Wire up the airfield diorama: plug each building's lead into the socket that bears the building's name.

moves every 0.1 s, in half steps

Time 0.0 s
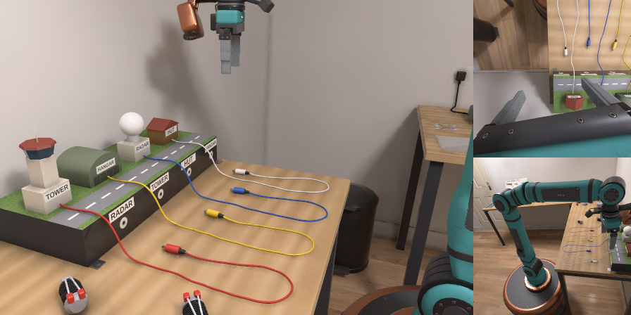C523 R499539480500600500486500401110

R503498499500500500492
R502504482501502503500
R500514458502504507480
R498526426504508514500
R498536399505512518488
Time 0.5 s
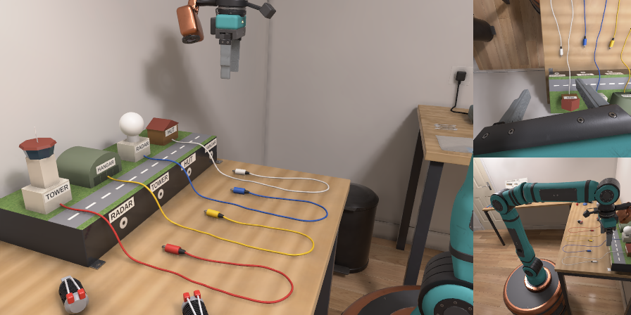C523 R498542473496600502483501401079

R495544381506514521500
R496546373506514523487
R496548371506514523500
R496548371505516525487
R496548371505516525500
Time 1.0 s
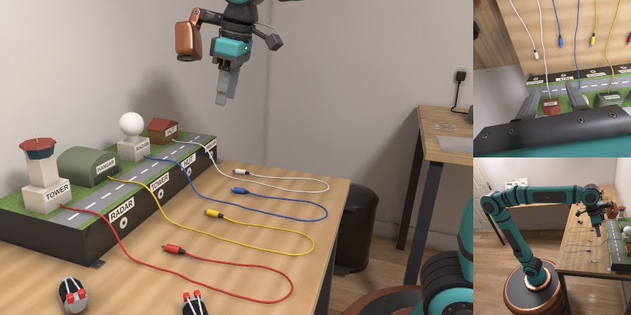C523 R497552448481598508472502404051

R494548370505516525488
R496552371506514523500
R496556373506514523490
R497568382504512522500
R496580392504512520496
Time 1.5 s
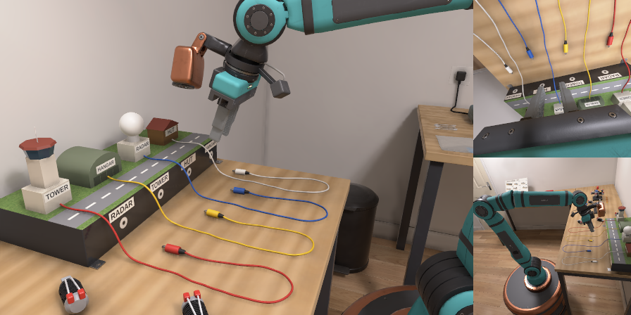C523 R495564423468593515462502407025

R498598411503510518500
R498612432502508513500
R499612456
R501600475
R502570488
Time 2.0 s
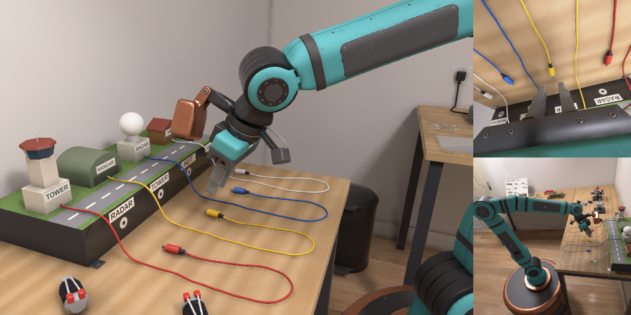C523 R494586412462591518458501409025

R503538497
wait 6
R503496499
hold
hold
hold
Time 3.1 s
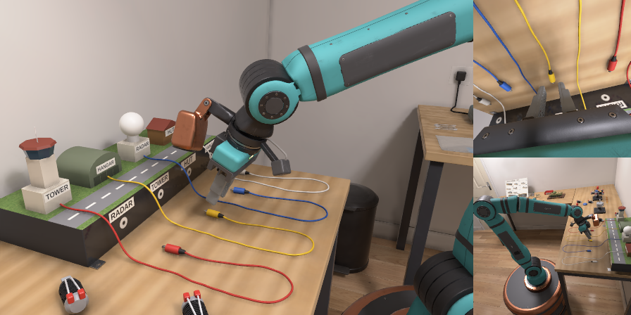C523 R495589411462591518458500409025

R500516500499504502500
R496534501499506502500
R496548501
R496546499
R500530500
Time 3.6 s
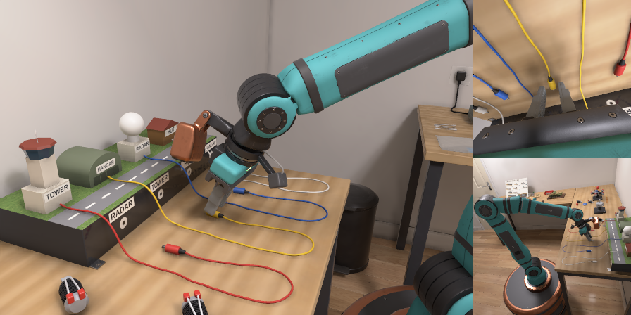C523 R494595411462591518456500410025

R503514499
hold
R502500501500500500475
R500498500
hold
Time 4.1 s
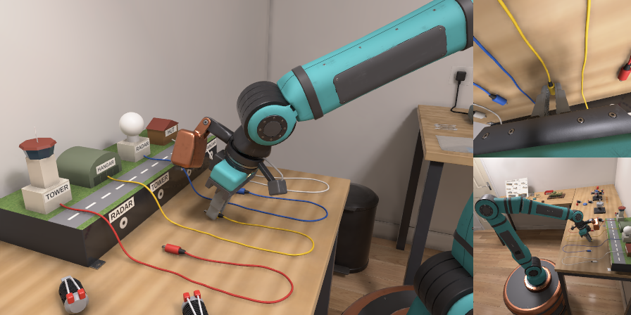C523 R494597411462591519456500410013

hold
hold
hold
R503472503
R503448509
R510434536500498500500
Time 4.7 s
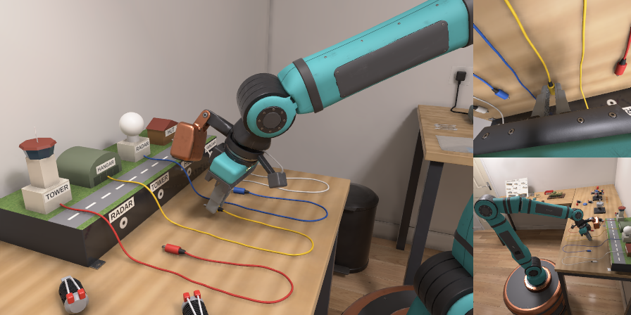C523 R494593412462591518456500410012

R517438568
R523458601500496500500
R526476619502494501500
R529492628502494501500
R530498633502494501500
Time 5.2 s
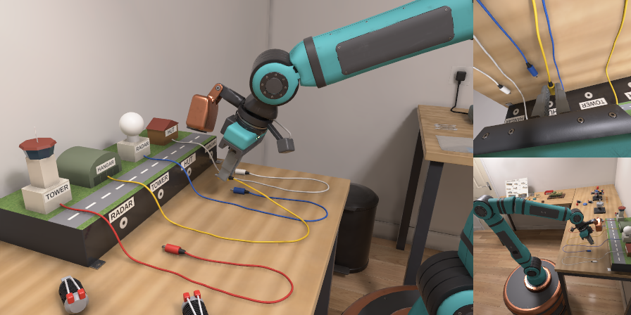C523 R498586433461591517459499409012

R532500633502494501500
R529500635502494501500
R525502634502494501500
R516506631502494501500
R493514615503494499500
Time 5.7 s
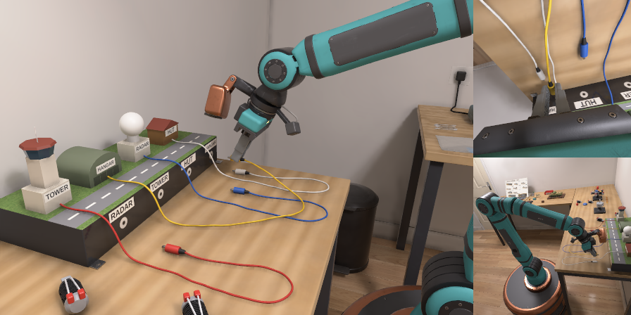C523 R503587460460590515464499407012

R470520595
R452522567
R448522545
R462514522
R480506511
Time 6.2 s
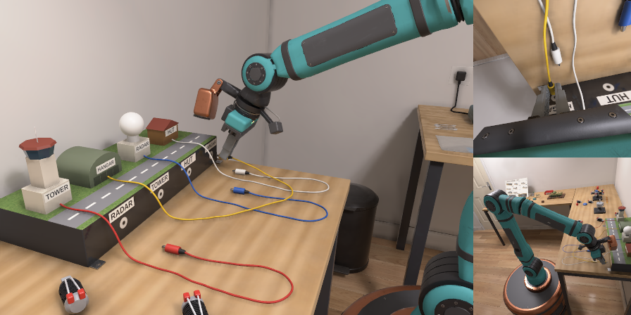C523 R495591471461591515465500406012

R493500502499500502500
hold
hold
hold
R493498502
R486498504
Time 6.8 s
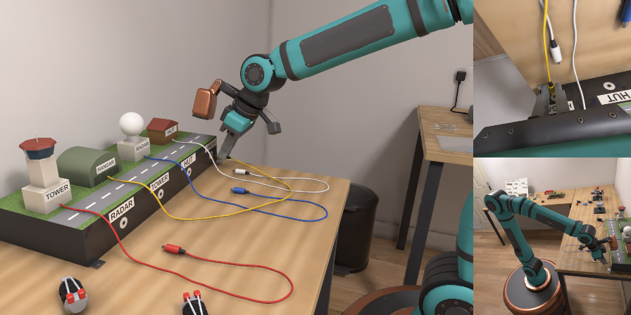C523 R494591472460590515465500406012

R482498505
R482498505
R484498505
R484496505
R481496507
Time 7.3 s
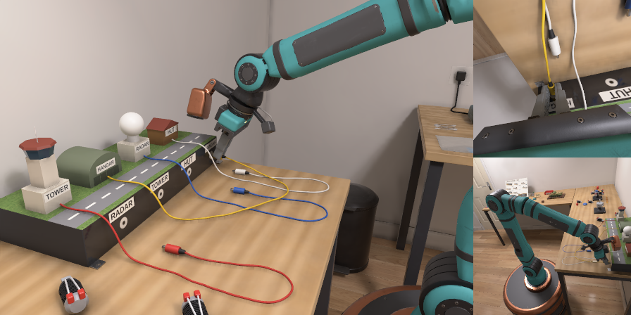C523 R491591473461591515465500406012

R479498506
hold
hold
hold
R497498501
R503498499
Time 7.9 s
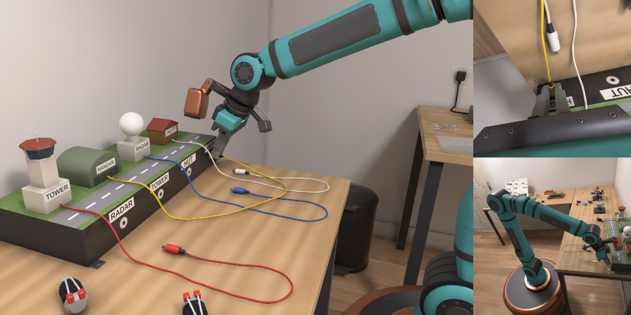C523 R490591473462591514465500406012

R505498497
hold
hold
hold
R503498497500500500513
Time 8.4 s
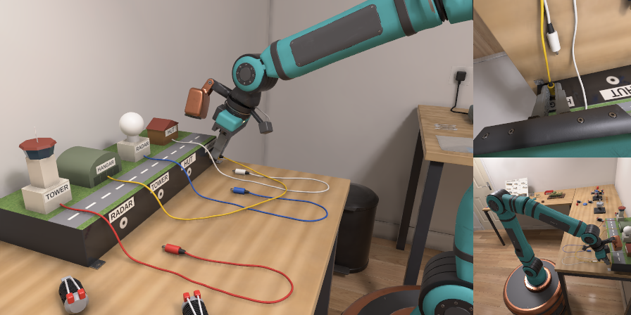C523 R490592473460590515465500406012

hold
hold
hold
R509486497
R523464493
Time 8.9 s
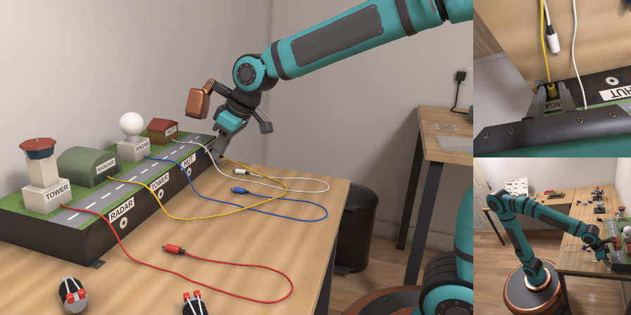C523 R490591473460591515465500406025

R547448477
R569440452
R566452422
R539468395500498500500
R505486376
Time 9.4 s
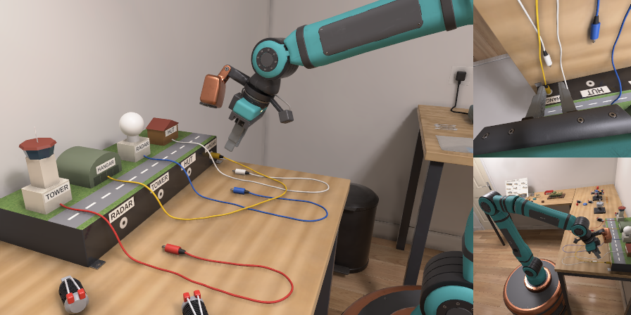C523 R500582462460590515465500406025

R483496367
R471500363
R466502360500498500500
R464504359
R462504358
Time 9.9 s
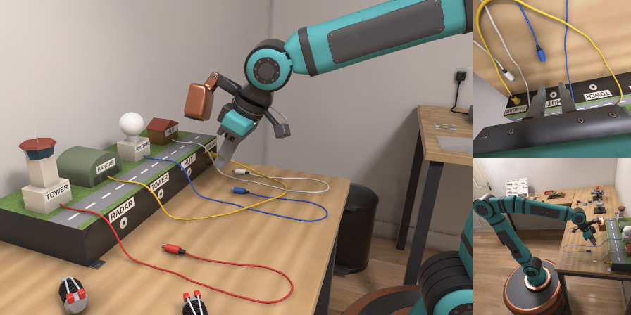C523 R495582435460591515466501406025

R462504360
R462504360497498501500
R462504360
R464506361498498499500
R464512361498498499500
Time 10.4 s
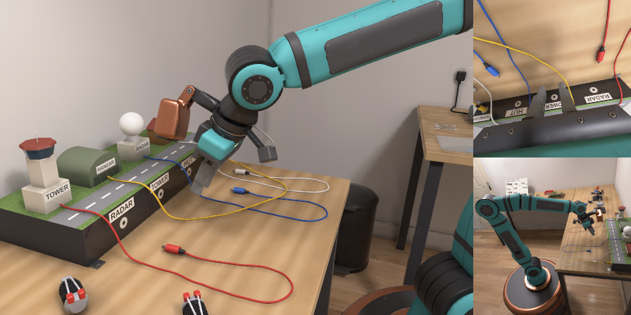C523 R487583407460590515466501406025

R463524363
R465530376
R474534396
R483528428
R490516459
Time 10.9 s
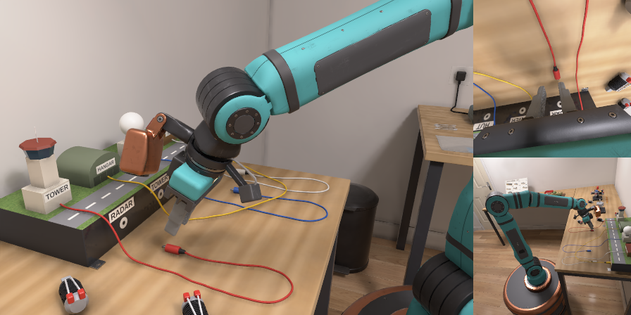C523 R480589384460591515467501406025

R495506482
hold
hold
hold
R502512501
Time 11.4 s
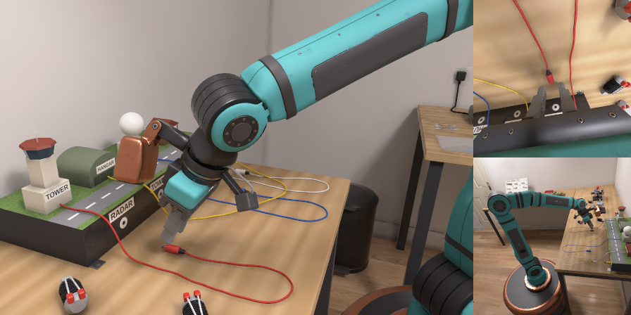C523 R479590381460591514467500406025

R504528501
R504540501
R503540503
R501528503
hold
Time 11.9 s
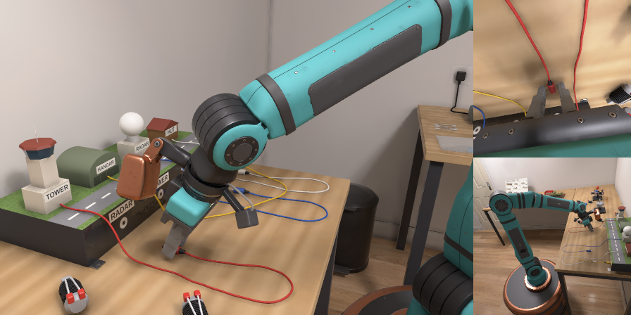C523 R479597381460591514467500406025

R502504501
R502500501500500500475
hold
hold
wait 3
R501474503
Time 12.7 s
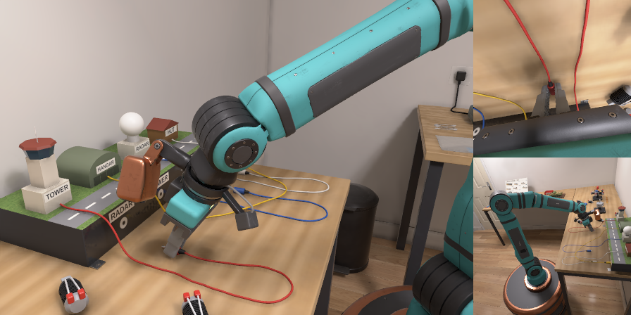C523 R479598381460591514467500406012

R503452509
R509436532
R514436561
R520454592
R522476612500502500500
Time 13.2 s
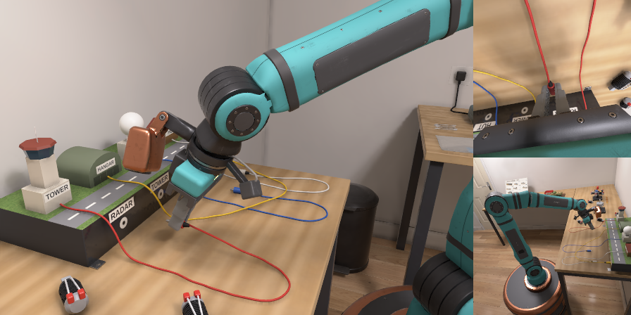C523 R481588389460591514467500406012

R517494620
R507506618502504501500
R484512604
R466520584
R452522560
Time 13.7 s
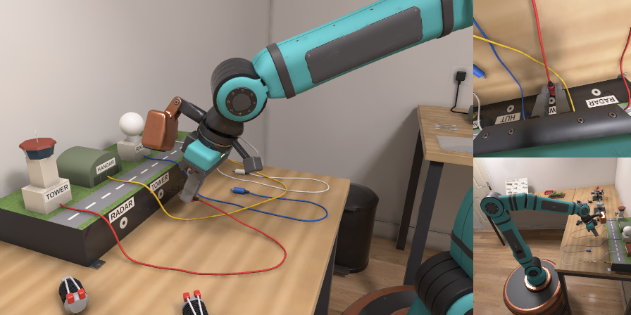C523 R481589412460591514466500406012

R450520539
R464512522
hold
hold
R500498500
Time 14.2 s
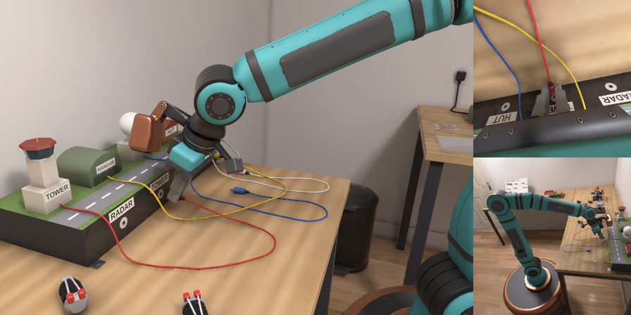C523 R474592417460591515465500406012

hold
hold
R493498502
R486498504
R481498507498502499500
R483498507
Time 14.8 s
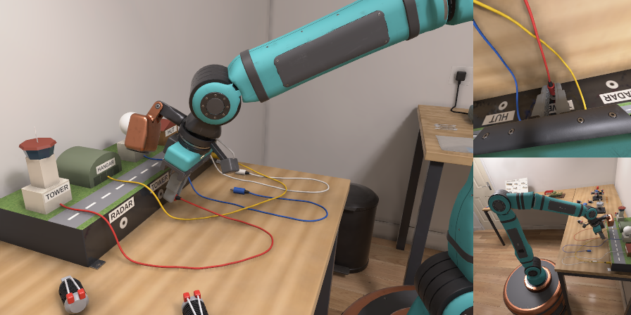C523 R472592417461591515465500406012

R483498507
R483498507
R481498507
R482498505
R486498504
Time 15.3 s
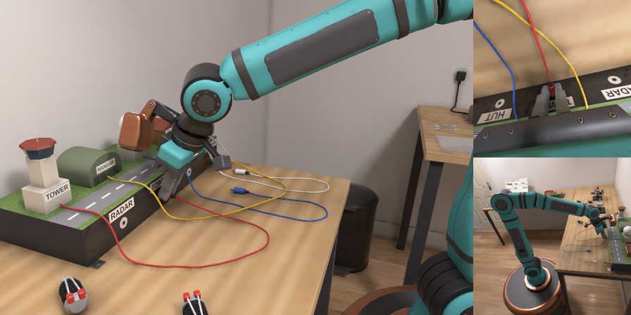C523 R469592418462591514465500406012

hold
hold
R497498501
R503498499
R504498499
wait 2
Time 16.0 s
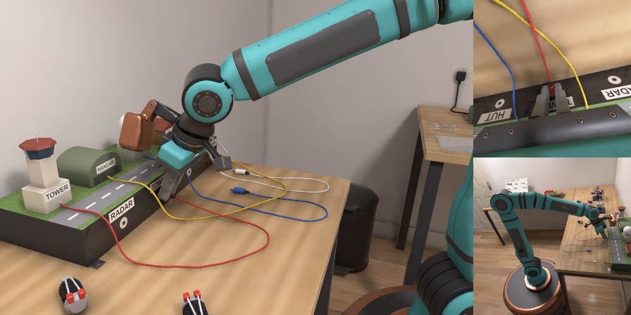C523 R469592418461591514465500406012

R503498499500500500513
hold
hold
hold
R504494499
R518476495
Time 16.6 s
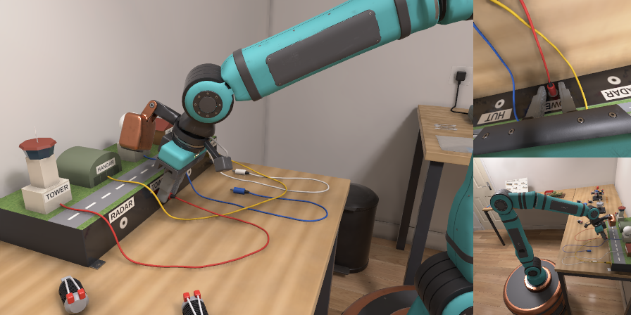C523 R469592418461591514465500406025

R539456489
R573446487
R602452494500498500500
R616476524500496500500
R614500557
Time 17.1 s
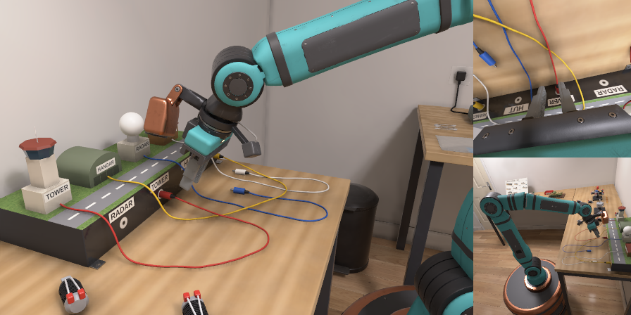C523 R484584417461591514466500406025

R606522583500496500500
R597532593500496500500
R585530585500496500500
R568524569502496501500
R543514545
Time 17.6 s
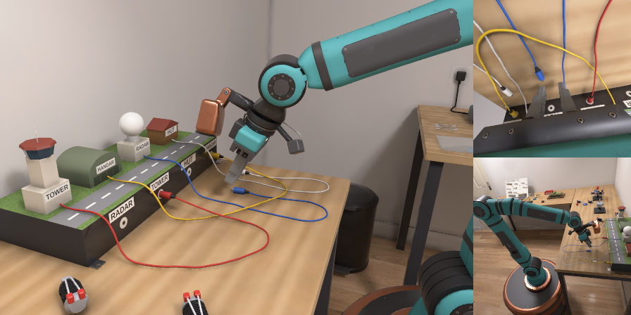C523 R503589433460591513468499405025

hold
hold
hold
hold
hold
R503514499
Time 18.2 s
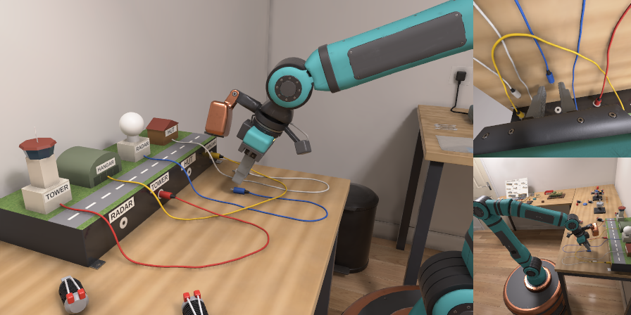C523 R505590436460591513469500405025

R504528501500498500500
R504540501
R502538501
R503528499500498500500
hold
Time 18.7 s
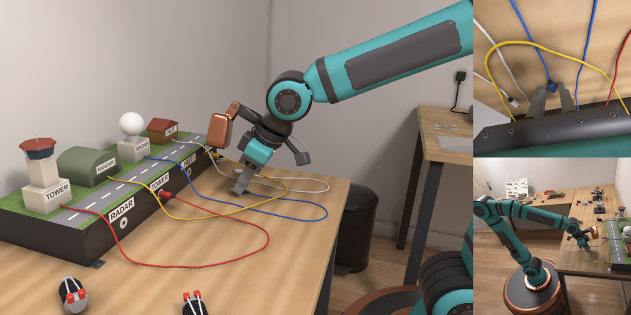C523 R506597436460591513470500405025

hold
R502500501500500500475
hold
hold
hold
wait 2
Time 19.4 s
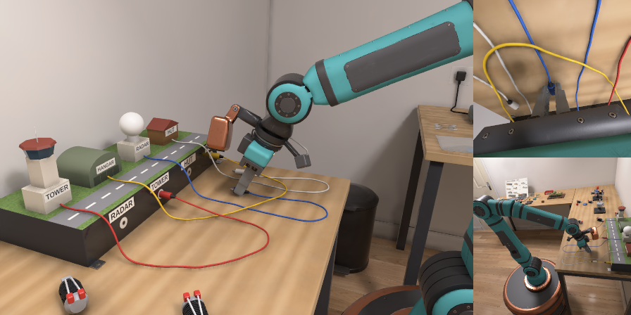C523 R506598436460591513470500405012

R479490508500502500500
R453480515
R430454516500506500500
R424430508500506500500
R436408482500508500500
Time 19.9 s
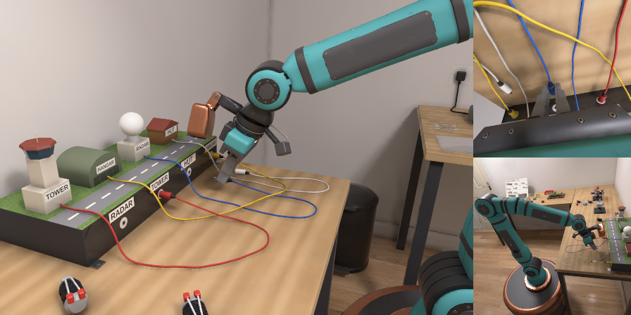C523 R495590438461591514467500405012

R452402452
R460422419
R462450394499502502500
R460476379
R458490372
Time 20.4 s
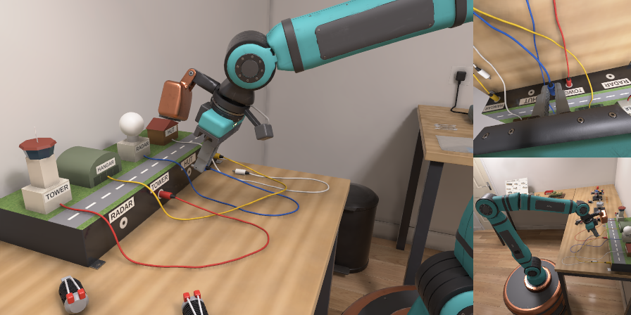C523 R486578421461591515465500406012

R458498367
R457502369
R453514374
R450530384
R444552403
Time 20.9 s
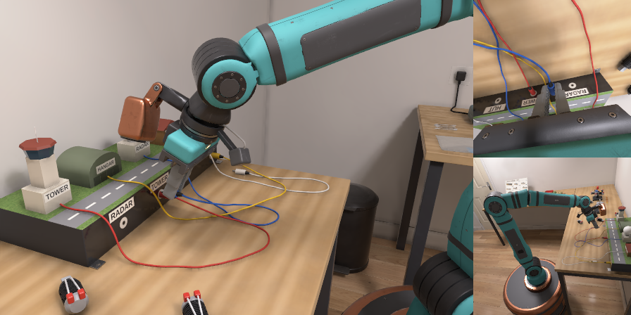C523 R475581396460591515465500406012

R441570427
R440566458
R444548485
R461526498
hold
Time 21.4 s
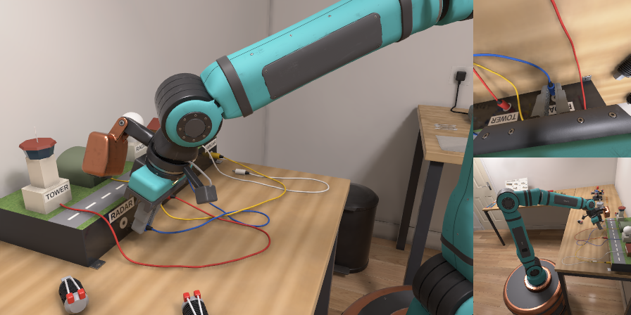C523 R464592389461591514465500406012

hold
hold
hold
R492498504
R486498506
R481498509
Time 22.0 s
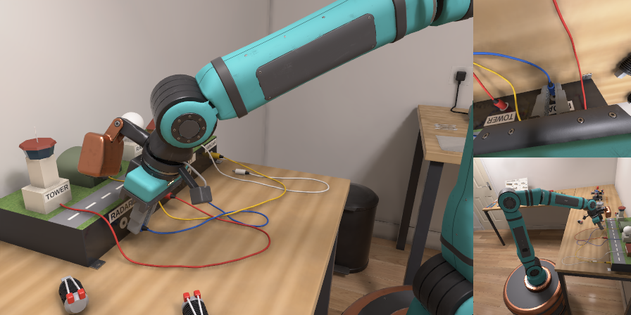C523 R462592389460591514465500406012

R482498509
R483496507502500501500
R483496507
R481498509
R481498507
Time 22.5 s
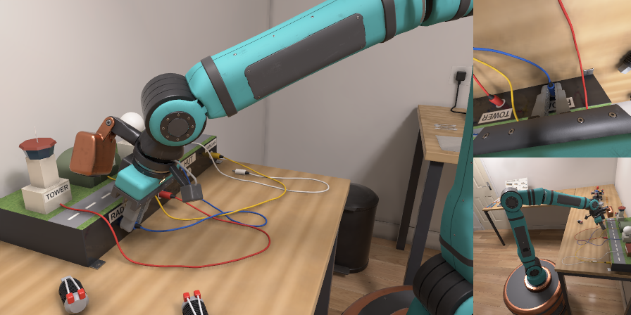C523 R459592391461591515465501406012

hold
hold
hold
R497498501
R503498499
R504498499
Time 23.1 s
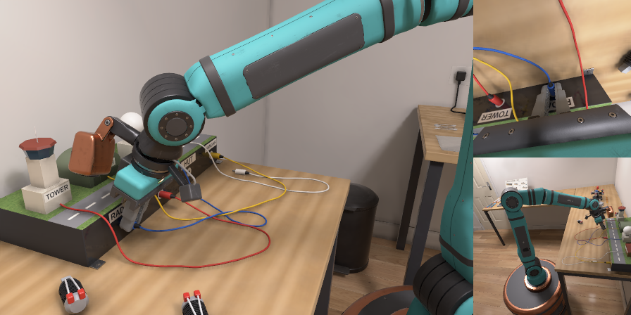C523 R459592391461591515465501406012

R504498499499500502500
hold
hold
hold
R502498501500500500513
hold
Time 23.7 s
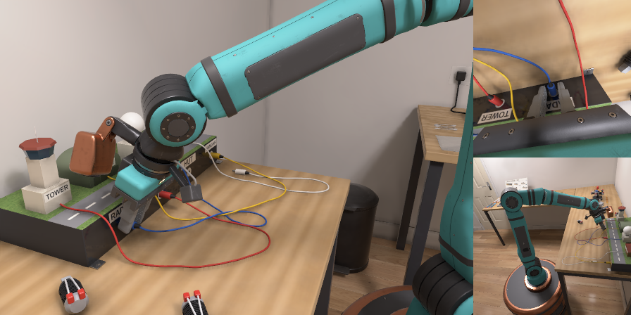C523 R459592391461591515465500406025

hold
hold
R511486497
R526464491
R553448491
R583440496
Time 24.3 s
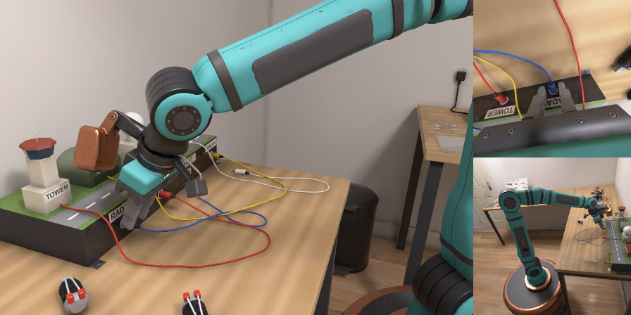C523 R462588390461591515465500406025

R597450524
R589466565
R572484604500498500500
R555494626
R548498634
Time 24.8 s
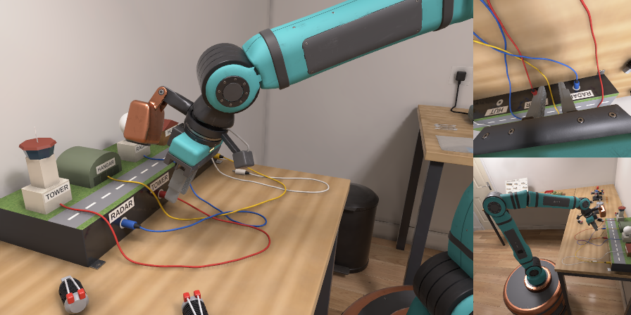C523 R478582400460591515466500406025

R545500638500498500500
R545500640
R546500640
R546500640503498499500
R545500640
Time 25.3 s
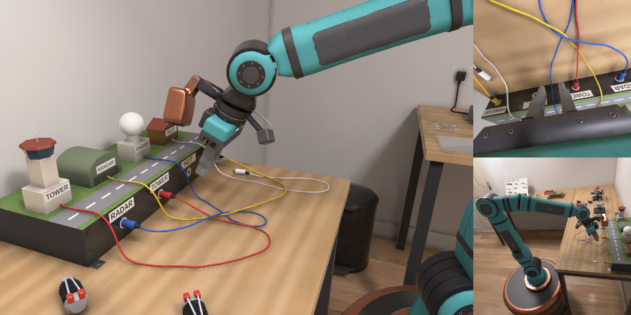C523 R488582430460591513467499406025

R543508637
R544520635
R539528623
R533532602
R524526572502500501500
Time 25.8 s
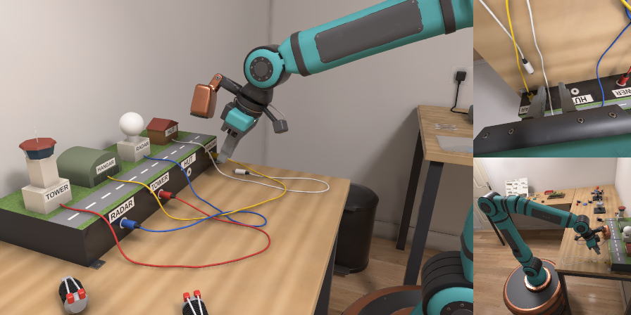C523 R497586456460591513468500405025

R514516542
hold
hold
R502500501
hold
hold
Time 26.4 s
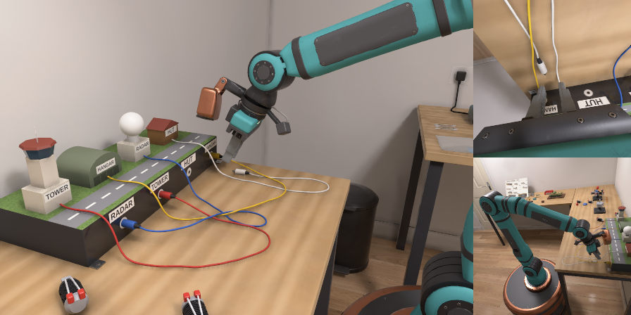C523 R498589461460591514468500405025

hold
R502514501500498500500
R504530501500496500500
R506538506498494499500
R511534512
R520526510499496502500
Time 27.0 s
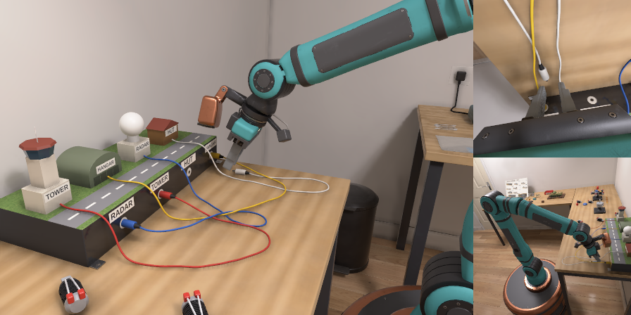C523 R499594462460591512470500405025

R529520503
R537514497
R538510493500500500500
R529506494
R516502495
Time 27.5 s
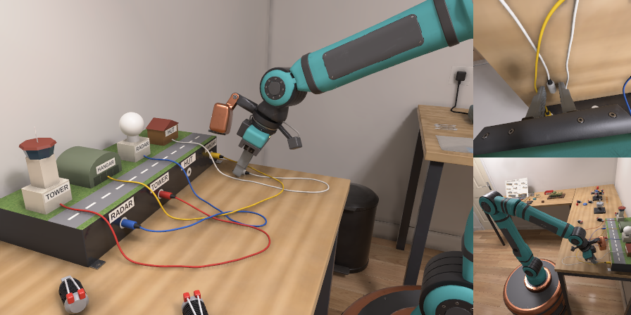C523 R505597462459591512471500404025

hold
R503498499500500500475
hold
hold
hold
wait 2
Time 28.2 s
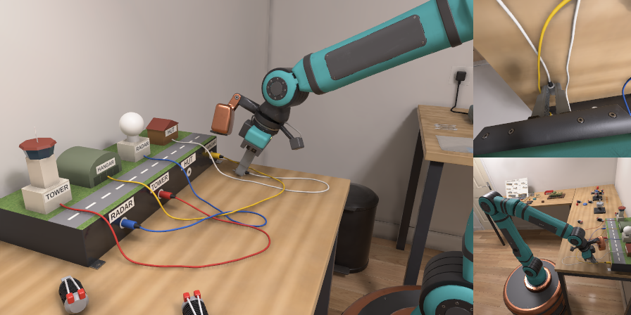C523 R506597462459591512471500404012

R501474496
R497450489
R486434464500502500500
R472438437500506500500
R458462414500508500500
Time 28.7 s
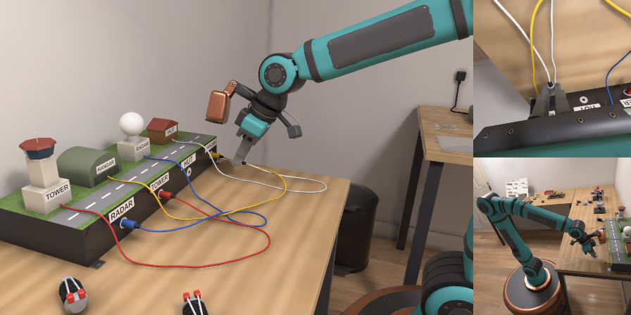C523 R503588456460591513469500405012

R444484403500508500500
R431506420500506500500
R422518447
R423522478497504501500
R434520498
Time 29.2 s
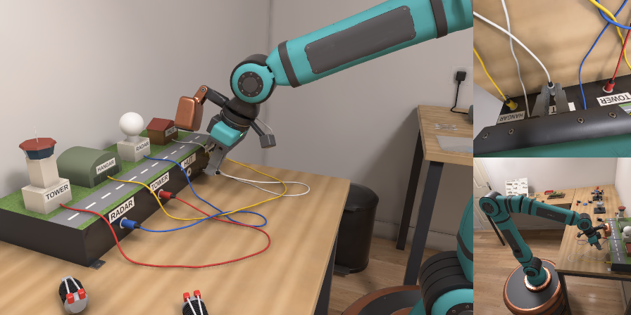C523 R488590444461591515465500406012

R456514507
hold
hold
hold
hold
R495498503
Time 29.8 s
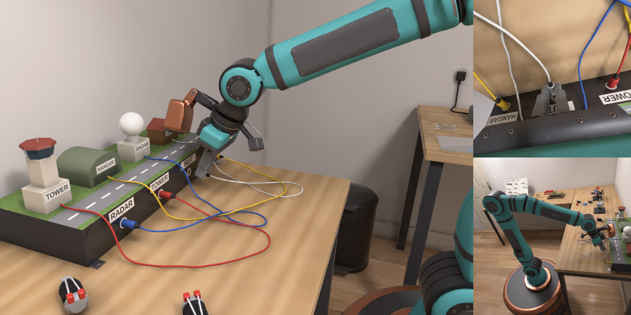C523 R484592445460591514465499406012

R489498503502498501500
R484498505
R482498505
R483498507
R483498507
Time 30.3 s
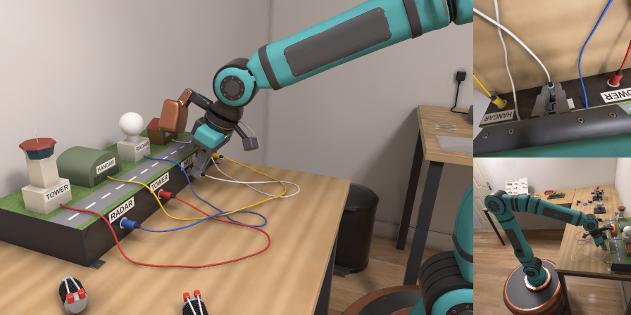C523 R481592446461591515466500406012

R481498507
R481498507
R482498505
R488498505501500503500
hold
hold
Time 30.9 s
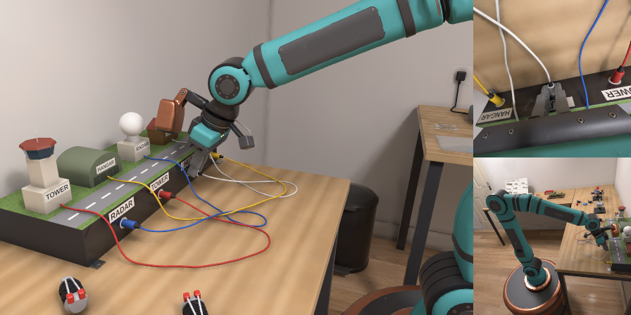C523 R479592446462591514466500406012

R497498501
R503498499
R504498499
hold
hold
R503498499
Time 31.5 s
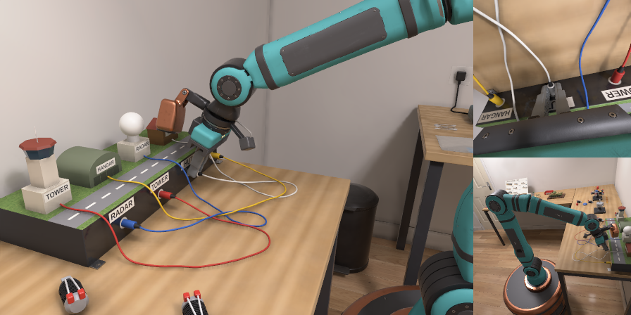C523 R479592446460591515466500406012

hold
R505498497
hold
hold
R505498497498500499513
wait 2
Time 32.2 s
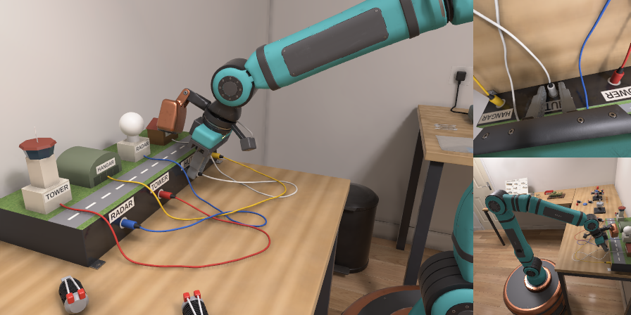C523 R480592446460591515466500406025

hold
R508484496500500500503
R519462491
R538434487502500501520
R558412480
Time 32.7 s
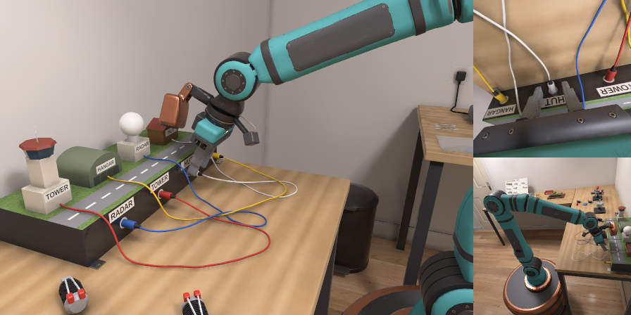C523 R482587445460591515466500406048

R573398475500500500521
R580392471
R575398473500500500512
R566412477
R547438483
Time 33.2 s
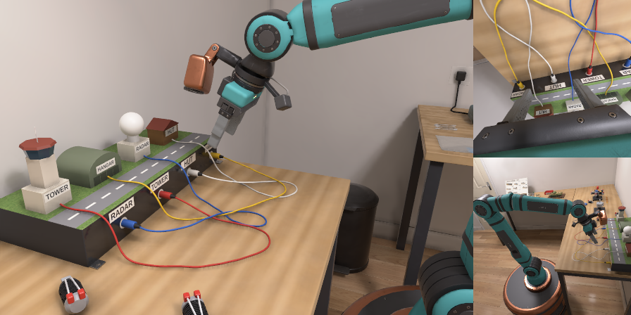C523 R497567440460590515466500406080

R528464490
hold
R504494499
hold
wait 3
R499498502
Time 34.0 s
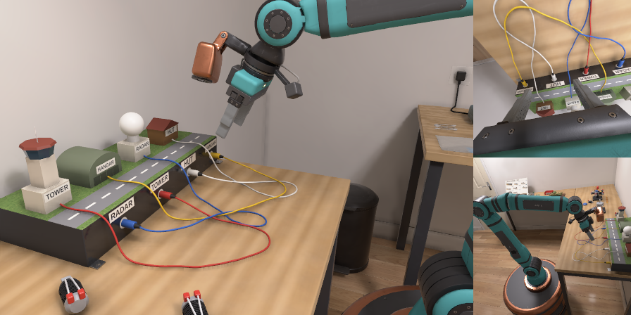C523 R500563438460591515466500406080

hold
hold
hold
hold
hold
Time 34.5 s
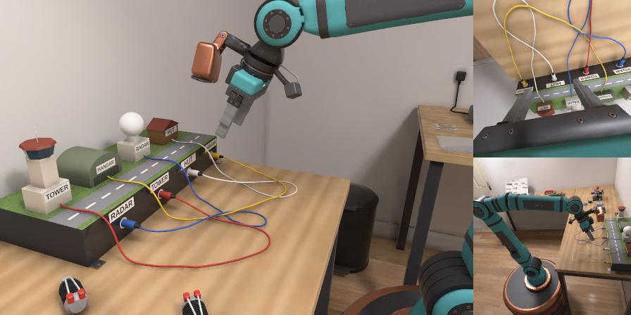C523 R500563439460591515466500406080

hold
hold
hold
hold
hold
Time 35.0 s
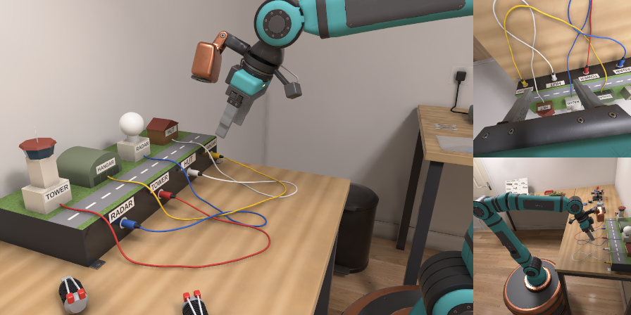C523 R500563439460591515466500406080

done
